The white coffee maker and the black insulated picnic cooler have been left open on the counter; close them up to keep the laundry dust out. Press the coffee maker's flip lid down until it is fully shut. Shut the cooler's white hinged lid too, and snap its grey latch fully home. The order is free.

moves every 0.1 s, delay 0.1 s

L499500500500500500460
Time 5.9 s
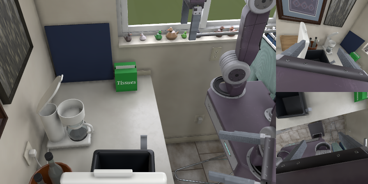C542 R544610455500600500490500599110e597576451 L546631338413529541540492591110e604576364

L494500498500499498460
L486499494500499494460
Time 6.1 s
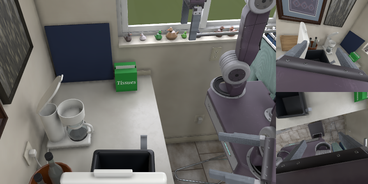C542 R544610455500600500490500599110e597576451 L545631338413530540540492591071e604576364

L477498491501498489485
L468497488501496486500
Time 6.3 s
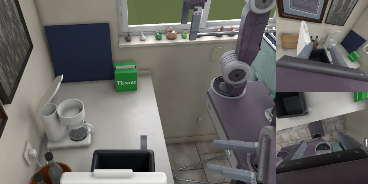C542 R544610455500600500490500599110e597576451 L542631336415534540539489591055e604576364

L461495487500494484500
L458494488499493484500
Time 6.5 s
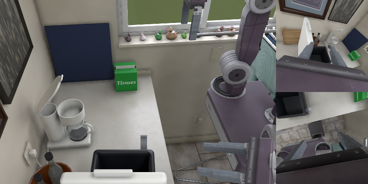C542 R544610455500600500490500600110e597576451 L533630333420546537534483593056e606576364

L456495489498491485500
L455497491497490486500
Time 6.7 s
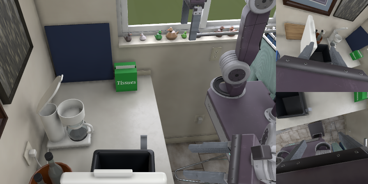C542 R544610455500600500490500600110e597576451 L524629331424556533527481594056e607576362

L453500493497490487500
L452504495497490488500
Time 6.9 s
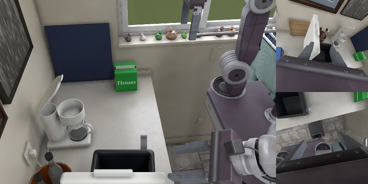C542 R544610455500600500490500600110e597576451 L517629330427562528521481596056e606576360

L454509498497490490500
L459513501497490492500
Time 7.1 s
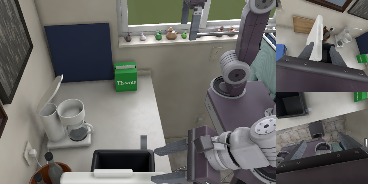C542 R544610455500600500490500600110e597576451 L504631329433571521510481598056e600576354

L468515503498492495500
L478514504499494497500
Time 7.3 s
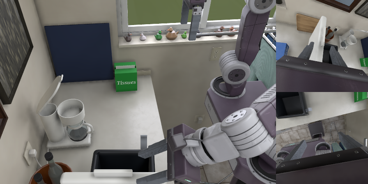C542 R544610454500600500490500600110e597576451 L497635330435574516504482598056e595577352

L488509503499496498500
hold
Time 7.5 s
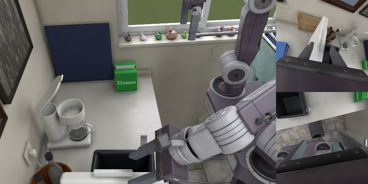C542 R544610455500600500490500600110e597576451 L494637330436576514501483599056e593577351

R501499500
hold
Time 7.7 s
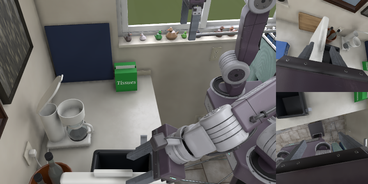C542 R544610455500600500490500600110e597576451 L494637330436576513500483599056e593577351

hold
hold
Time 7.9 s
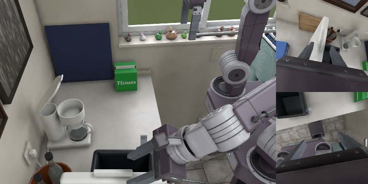C542 R544610455500600500490500600110e597576451 L494637330436576513500483599056e593577351

R500500501 L497508501
L495515502
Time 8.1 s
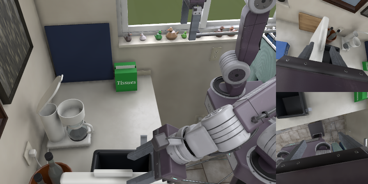C542 R544610454500600500490500599110e597576451 L494637330436576513500483599056e593577352

L494518503
L495518504
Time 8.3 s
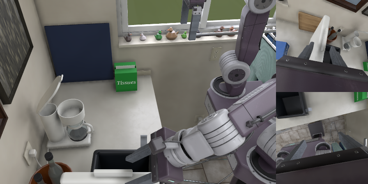C542 R544610455500600500490500600110e597576451 L492641331436576513500483599056e592577351

L495518504
L495516506499500501500
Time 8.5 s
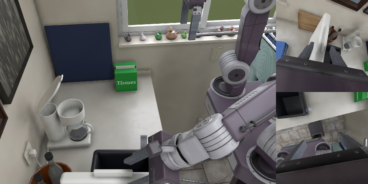C542 R544610455500600500490500600110e597576451 L491645332436576513500483599056e590578350

L497510511497502502500
L499504518495503504500
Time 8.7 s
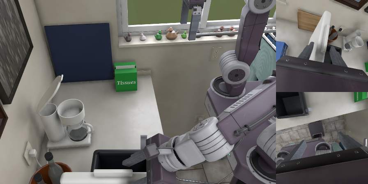C542 R544610455500600500490500600110e597576451 L490649334435575512501485599056e589578351

L500503527491505505500
L500504536489507506500
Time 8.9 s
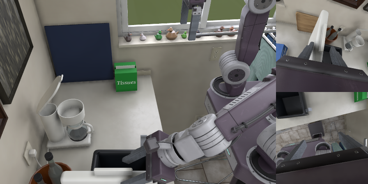C542 R544610454500600500490500600110e597576451 L490650339433573510505491599056e591577353

L499507542487509507500
L498509544486510507500
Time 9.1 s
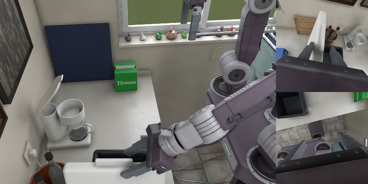C542 R544610455500600500490500600110e597576451 L489651347430571507511501599056e594577355

L498512544486511507500
L497514542487511506500
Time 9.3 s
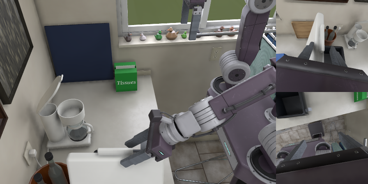C542 R544610455500600500490500600110e597576451 L489653357426567505518513597056e594577357

L498515535488509504500
L498512529491508503500
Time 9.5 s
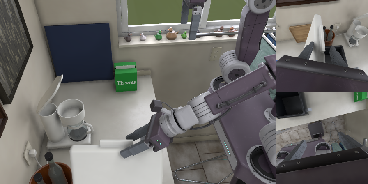C542 R544610455500600500490500600110e597576451 L489657364425566503524523594056e593577358

L498510527492508503500
L499513530491509503500
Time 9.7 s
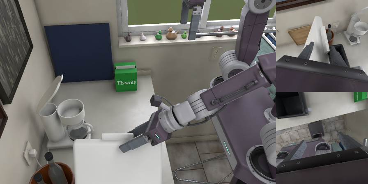C542 R544610455500600500490500599110e597576451 L488659368424565503528528592056e591577359

L499517537488511503500
L498520540486512503500
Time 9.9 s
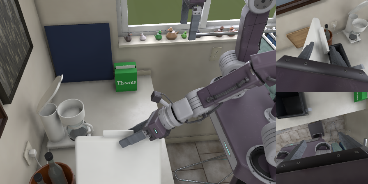C542 R544610455500600500490500600110e597576451 L488664377422563503535538586056e586578362

L498522541486512503500
L498525540487512502500
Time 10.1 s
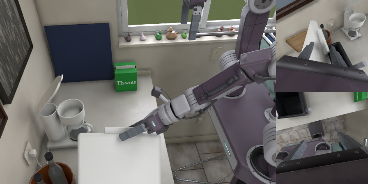C542 R544610455500600500490500600110e597576451 L487668386421562503541548578056e581580367

L498528538486513501500
L499532536486513500500
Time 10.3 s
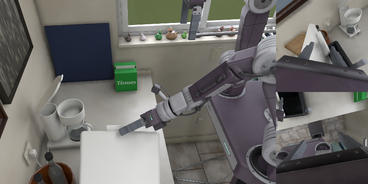C542 R544610455500600500490500599110e597576451 L487675394421561504547556568056e576583372

L499534534486513499500
L499538531486513499500
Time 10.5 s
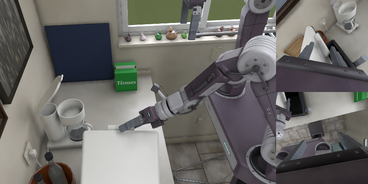C542 R544610455500600500490500600110e597576451 L487680399422562504551561560056e573585375

L498541528487513498500
L499544525487512497500
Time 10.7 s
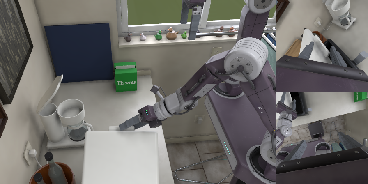C542 R544610455500600500490500600110e597576451 L486689406423563504557566549056e568590382

L498545521486512497500
L498545516487511496500
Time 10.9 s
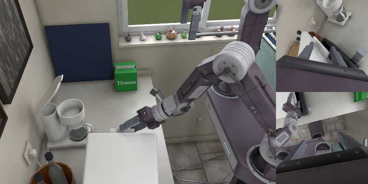C542 R544610455500600500490500600110e597576451 L486701412425566504563570533056e562600391

L499543512488510495500
L499539509490509495500
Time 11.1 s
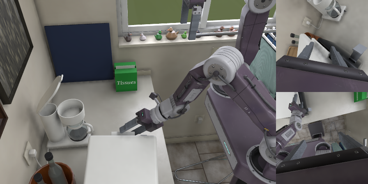C542 R544610455500600500490500600110e597576451 L486710416427569503567571522056e558607395

L499534506491508496500
L499527503493506497500
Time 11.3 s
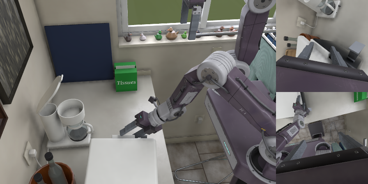C542 R544610455500600500490500600110e597576451 L486718417429571502570570513056e556613397

L499521501494505497500
L499515500496504498500
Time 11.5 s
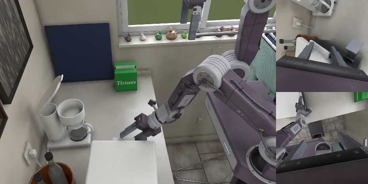C542 R544610455500600500490500599110e597576451 L486723418431572501572569507056e554616399

L499511500497503498500
L499508499
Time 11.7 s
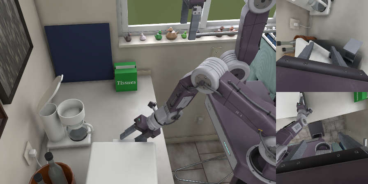C542 R544610455500600500490500599110e597576451 L486725418431573501573568504056e554618399

L498506499499501499500
L498505498498501499500
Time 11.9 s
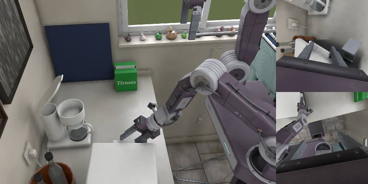C542 R544610455500600500490500599110e597576451 L486727419432574501574568503056e553619400

L499504498498501499500
L499504498
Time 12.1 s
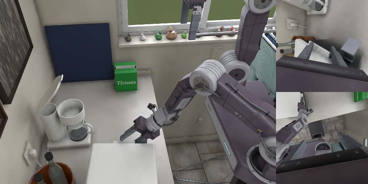C542 R544610455500600500490500600110e597576451 L486728419433574500574567500056e553621400

L499504499499501500500
L501501498
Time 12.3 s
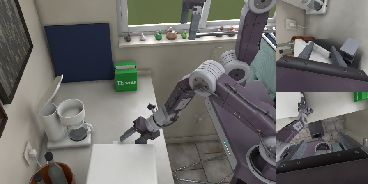C542 R544610455500600500490500600110e597576451 L486729419433574500574567500057e553621400

L505496498
L517488499
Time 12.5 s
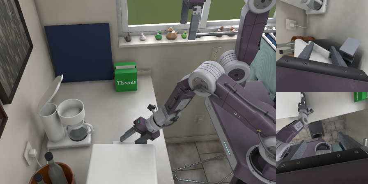C542 R544610455500600500490500600110e597576451 L486729419433574500574567499056e553622401

L530479499
L537476499
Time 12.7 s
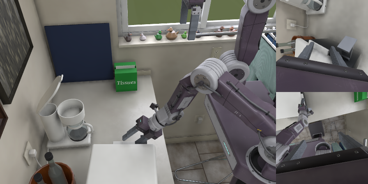C542 R543610455500600500490500600110e597576451 L490726419433574500574567499056e554619401

L536476499
L526484499
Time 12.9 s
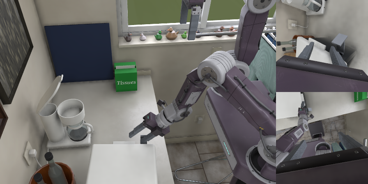C542 R544610455500600500490500600110e597576451 L499720419433574500574567499056e561610402

L511493498
hold
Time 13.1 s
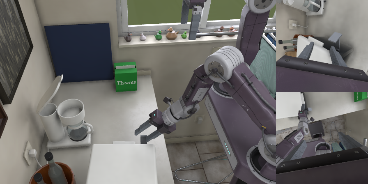C542 R544610455500600500490500600110e597576451 L502718419433574500574567499056e563609402

hold
hold
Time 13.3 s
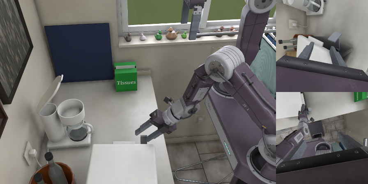C542 R544610455500600500490500600110e597576451 L502718419433574500574567499056e563608402

L501500499
L502498502500500500460
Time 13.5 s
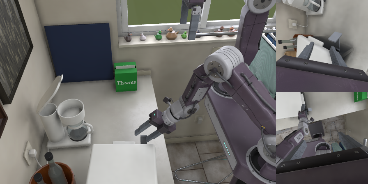C542 R543610455500600500490500600110e597576451 L502718419433574500574567499056e563608402

L503493511499499500460
L503489522499499501460
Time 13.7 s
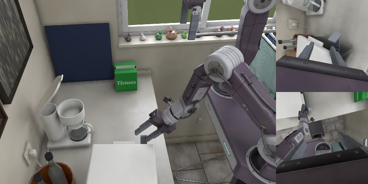C542 R544610455500600500490500600110e597576451 L502717421433574499574567499042e564608402

L504491533498499501460
L504497540498499500485
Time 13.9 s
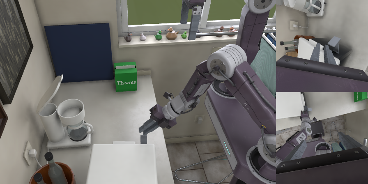C542 R544610455500600500490500600110e597576451 L503715425433574498574567499016e566608404

L503508540498499500500
L501518532499498500500
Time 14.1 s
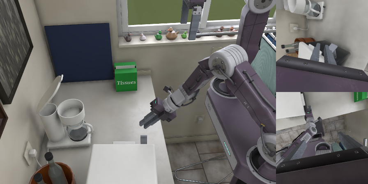C542 R544610455500600500490500600110e597576451 L504717436433574495574567498000e569613410

L498528520499499499500
L495533509500499499500
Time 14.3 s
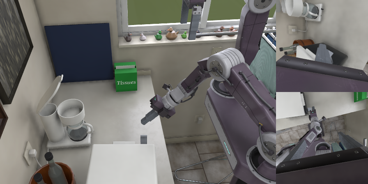C542 R544610456500600500490500600110e597576451 L503722441433574493575567499000e569620414

L493535499500499499500
L492534493
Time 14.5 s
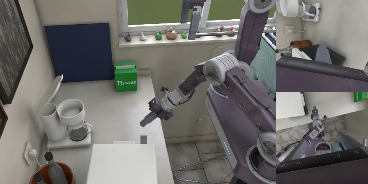C542 R544610455500600500490500599110e597576451 L502730442434575492575566499000e567627416

L492533489500500498500
L494526486
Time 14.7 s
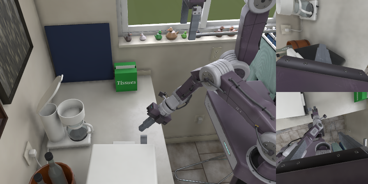C542 R544610455500600500490500599110e597576451 L501735441435575492575566499000e566630416

L497508481
L501491479
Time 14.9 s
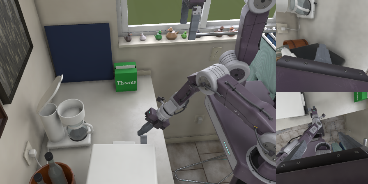C542 R544610455500600500490500600110e597576451 L499740437436576492576565499000e563634415

L503479480
L505477481
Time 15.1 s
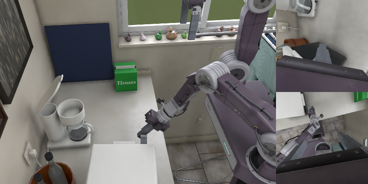C542 R544610455500600500490500600110e597576451 L499737434435576493576565499000e563631414

L506479482
L505482483
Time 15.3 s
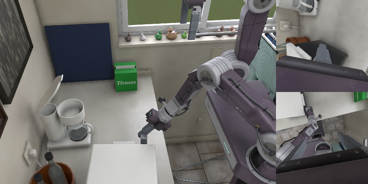C542 R544610455500600500490500600110e597576451 L500732431435576493576565499000e563625412

L504486484
L502490486
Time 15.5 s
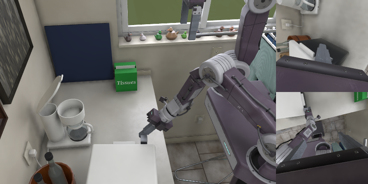C542 R544610455500600500490500599110e597576451 L501728426435576493576565499000e563619409

L501494489
L501496493
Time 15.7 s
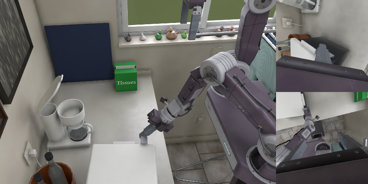C542 R544610455500600500490500600110e597576451 L502727424435576493576565499000e563617408

L501498496
L500498500
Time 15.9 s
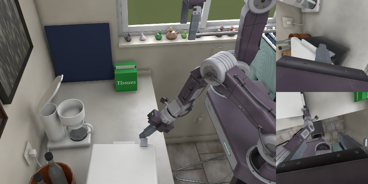C542 R544610455500600500490500600110e597576451 L502726424435576492576565499000e563617408

L500497506
L501493513
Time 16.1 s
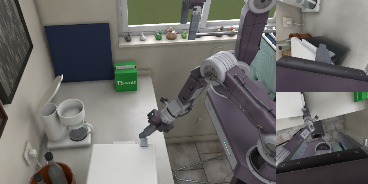C542 R544610455500600500490500600110e597576451 L502726424435576492576565499000e563617408

L501482518
L501476519
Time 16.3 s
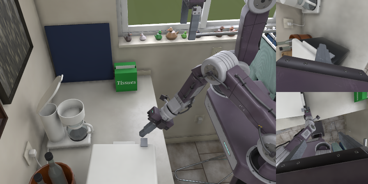C542 R544610455500600500490500600110e597576451 L502723429435576492576565499000e565616409

L501484511500500499500
hold
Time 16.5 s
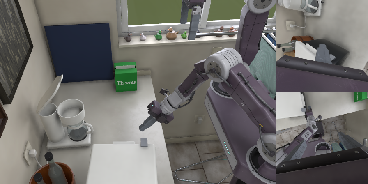C542 R544610455500600500490500599110e597576451 L502719432436576492577564499000e566614409

hold
hold
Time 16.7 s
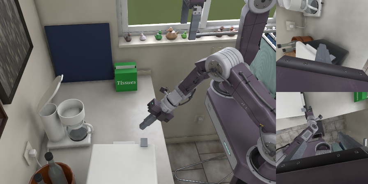C542 R544610455500600500490500599110e597576451 L502719432436576492577564499000e566614408

L500500499
R500500498500500500460 L500499499500500500540
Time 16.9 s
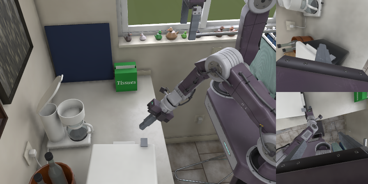C542 R544610455500600500490500599110e597576451 L502719432436577492577564499000e566614408

R493503500500502502460 L501496499502501502540
R481508501500505505460 L502491499505503503540
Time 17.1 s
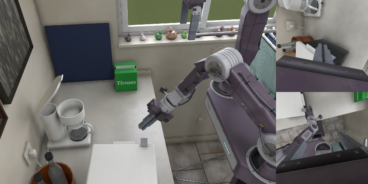C542 R543611455499600500491500600093e597576451 L502718432435576493576565499036e567613408

R467514502500509508460 L504485498509505504540
R456519502500511510460 L505480497512507504540
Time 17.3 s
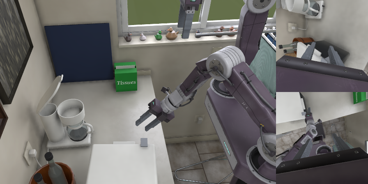C542 R536614456494600500497500600070e595576451 L502715432433574500574567501074e567610406

R449522503500513512460 L507478496514509502536
R447522504499513512460 L509477495514510500500
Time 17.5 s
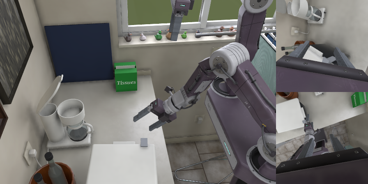C542 R526618457487599501506500600029e593576451 L504711431432572512573568503110e568604402

R448522504499513513471 L512476494513510496500
R448522505498513514500 L514475493511510493500
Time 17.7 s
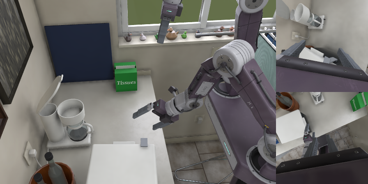C542 R514623458479598501516502599019e589576451 L506706430435572523575567504110e568598396

R449521505498513514500 L517475492508509491500
R449520505498513513500 L518476491505508490500
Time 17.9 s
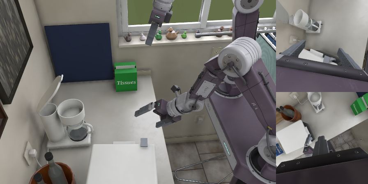C542 R503628460470596502525506597000e586576452 L510701429441574532579561502110e570593388

R449520505497513514500 L515480492502507491500
R448521505496513514500 L511485493499504492500
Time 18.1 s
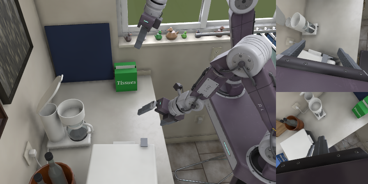C542 R495631460465594503531509595000e583577452 L512697427447577536582557500110e571590385

R448521505495512514500 L507491496499502495500
R448521506495512514500
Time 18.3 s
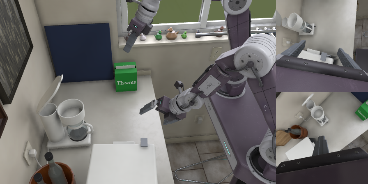C542 R482637462455589503540517590000e576579453 L515694426452580537585553498110e575586380

R449521506495512514500
R449520505494511514500 L500499500
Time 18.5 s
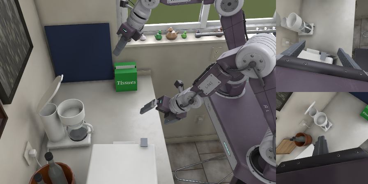C542 R471642463447585505546524585000e570580453 L515694426452580537585552497110e575586380

R449520505494511514500
R450520505494511514500
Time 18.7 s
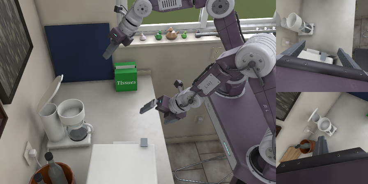C542 R460647465441580505550532580000e563583454 L514694426452580537585552497110e575586380

R450519504493510514500
R450519504492510515500
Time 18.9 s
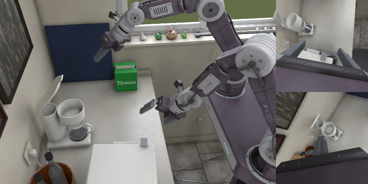C542 R452650466436576506552538576000e560585454 L514694426452580537585552497110e575586380

R450520505492510515500
R451520505492509514500
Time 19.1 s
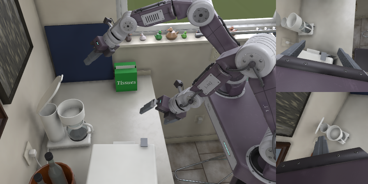C542 R438656467427569507554550568000e549593456 L514694426452580537585552497110e575586380

R451519505491508514500
R451519504491508515500
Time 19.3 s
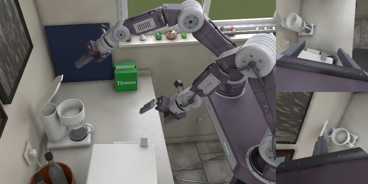C542 R427661468422562507553559561000e542600457 L514694426452580537585552497110e575586380

R454518504492508514500
R458517503492507513500
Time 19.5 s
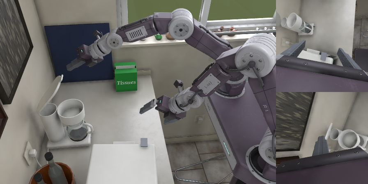C542 R417665470417556508550567554000e535609457 L514694426452580537585552497110e575586380

R466513502493505511500
R476509501495503508500
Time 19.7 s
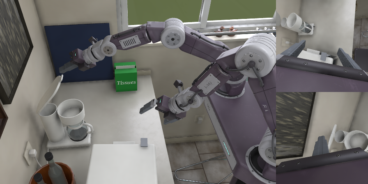C542 R409668470414550509547574548000e530618458 L514694426452580537585552497110e575586380

R487504500497502505500
R496501499499501503500
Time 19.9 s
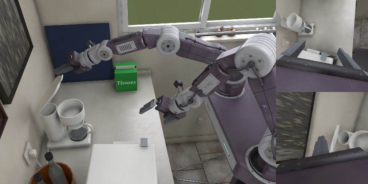C542 R406670471412547509546576546000e528623458 L514694426452580537585552497110e575586380

R501498498
hold
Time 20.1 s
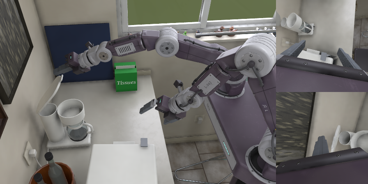C542 R405670471412546509545577545000e528623458 L514694426452580537585552497110e575586380

hold
hold
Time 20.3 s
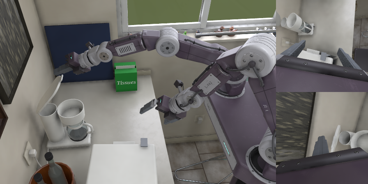C542 R406670471412546509545577546000e528623458 L515694426452580537585552497110e575586380

hold
R502497498 L502499498
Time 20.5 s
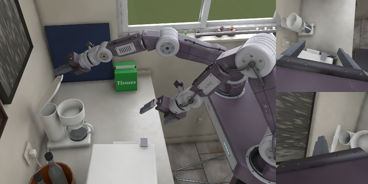C542 R405670471412546509545577546000e528623458 L514694426452580537585552497110e575586380

R502497498
hold
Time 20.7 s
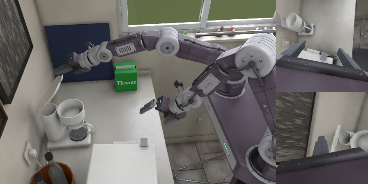C542 R405670470412546509545577546000e528623458 L515694426452580537585552497110e575586380

hold
hold
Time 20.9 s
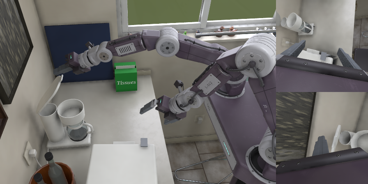C542 R406669470412546509545577546000e528623458 L515694426452580537585552497110e575586380

R504507499500500499500
R507516499
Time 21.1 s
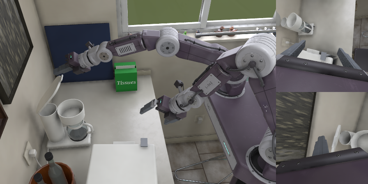C542 R406671470412547509545577546000e528623458 L515694426452580537585552497110e575586380

R513525500500500497500
R517530500499501495500
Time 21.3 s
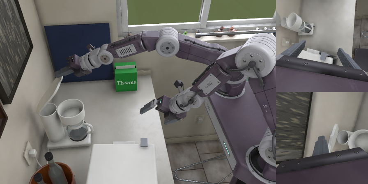C542 R408676471413548509547576546000e528623458 L515694426452580537585552497110e575586380

R521535501499501494500
R523539502499501493500
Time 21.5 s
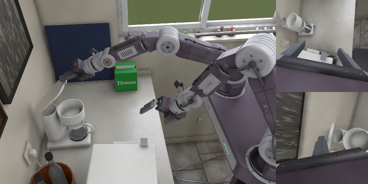C542 R412683471415552509550574544000e528622458 L515694426452580537585552497110e575586380

R523543501500501492500
R520545501500501492500
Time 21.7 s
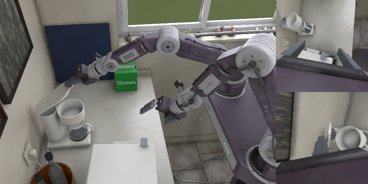C542 R416692471418556509554572544000e528623458 L515694426452580537585552497110e575586380

R516546501499500493500
R513545500499500493500
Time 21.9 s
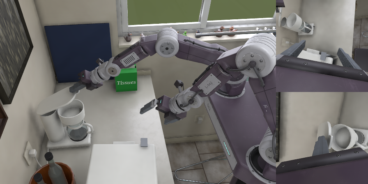C542 R420702472421560509558569543000e527626459 L515694426452580537585552497110e575586380

R508539500499500494500
R505531500500500496500
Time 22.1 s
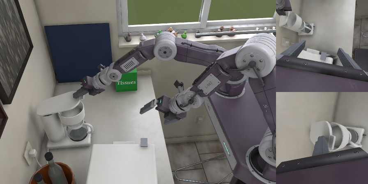C542 R421711472424564509561567543000e525631459 L515694426452580537585552497110e575586380

R504522499500500498500
R504516499500500498500
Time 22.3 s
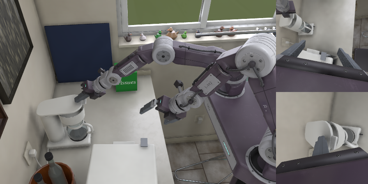C542 R422716472425565509562566543000e525633459 L515694426452580537585552497110e575586380

R503511499
R503509499500500499500
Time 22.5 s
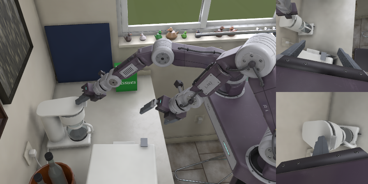C542 R422720472426566509563565543000e524637459 L515694426452580537585552497110e575586380

R502507499
R502506499
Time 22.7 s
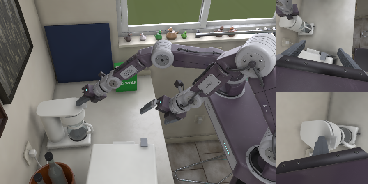C542 R422721472426567509563565543000e524638459 L515694426452580537585552497110e575586380

hold
R502502499
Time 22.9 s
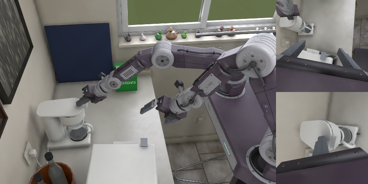C542 R422722472426566509563565543000e524639459 L515694426452580537585552497110e575586380

R503494499
R506485498
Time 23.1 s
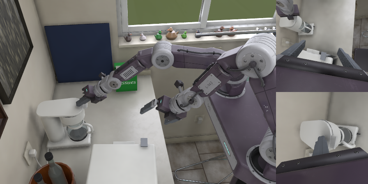C542 R422721472426567509563565543000e524638459 L515694426452580537585552497110e575586380

R511472498
R516465497
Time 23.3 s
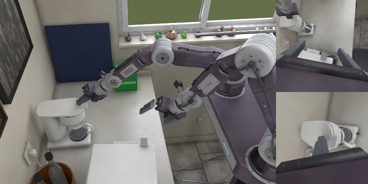C542 R424716472426567509563565543000e525632459 L514694426452580537585552497110e575586380

R515466497
R511473498
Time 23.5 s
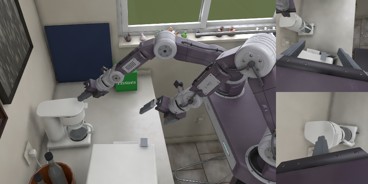C542 R426711471426566509563565543000e526627459 L515694426452580537585552497110e575586380

R505485499
R502495499
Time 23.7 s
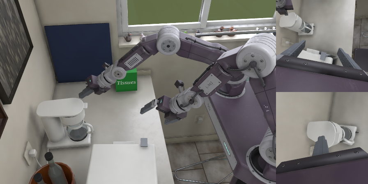C542 R429706471426567509563565543000e529621459 L515694426452580537585552497110e575586380

R500499499
hold
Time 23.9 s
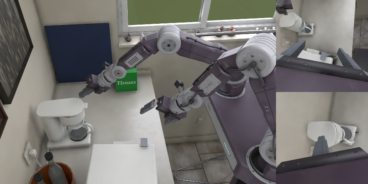C542 R428706471426567509563564543000e529621459 L514694426452580537585552497110e575586380

R504497499500500500540
R513493498500500499540
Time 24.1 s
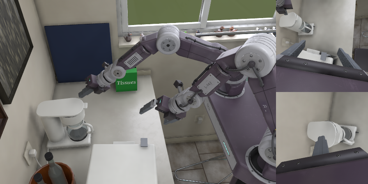C542 R428706471426567509563564543000e529620459 L514694426452580537585552497110e575586380

R524488496500500497540
R536484494499500496540
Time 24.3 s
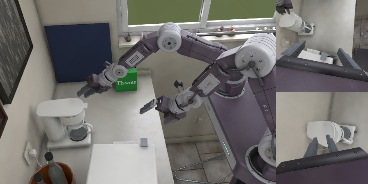C542 R433704471427568509565563543040e531616459 L515694426452580537585552497110e575586380

R544481493499500495540
R545481494499500494540
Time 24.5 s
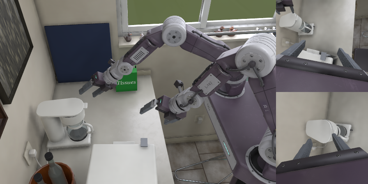C542 R439701470429570508566562542080e533612458 L515694426452580537585552497110e575586380

R541483494500500494530
R532487495500500496500
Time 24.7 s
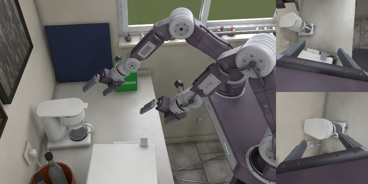C542 R448697469431572508568560542110e538604458 L515694426452580537585552497110e575586380

R523490496500500497500
R512494498
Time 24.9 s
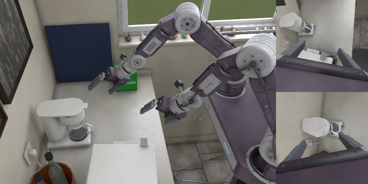C542 R455694468433574508570558542110e544597457 L515694426452580537585552497110e575586380

R505498499
hold
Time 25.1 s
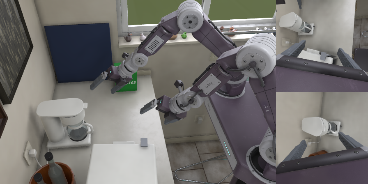C542 R456694468434575508570558542110e545596457 L515694426452580537585552497110e575586380

hold
hold
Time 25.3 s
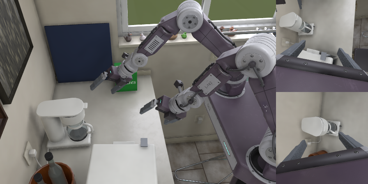C542 R456694468434575508570557542110e545596457 L514694426452580537585552497110e575586380

hold
hold
hold
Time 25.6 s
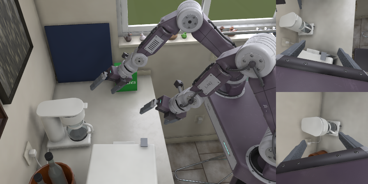C542 R456694468434575508570557542110e545596457 L515694426452580537585552497110e575586380

hold
hold
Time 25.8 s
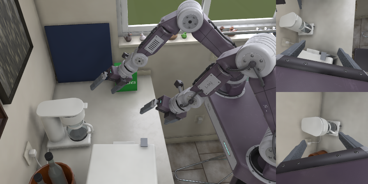C542 R456694468434575508570557542110e545596457 L515694426452580537585552497110e575586380

hold
hold
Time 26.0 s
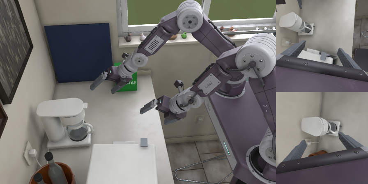C542 R456694468434575508570557542110e545596457 L515694426452580537585552497110e575586380

hold
hold
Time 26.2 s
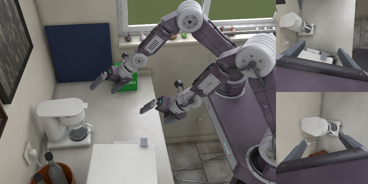C542 R456694468434575508570557542110e545596457 L515694426452580537585552497110e575586380

hold
hold
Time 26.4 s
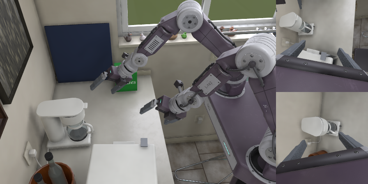C542 R456694468434575508570557542110e545596457 L515694426452580537585552497110e575586380

done
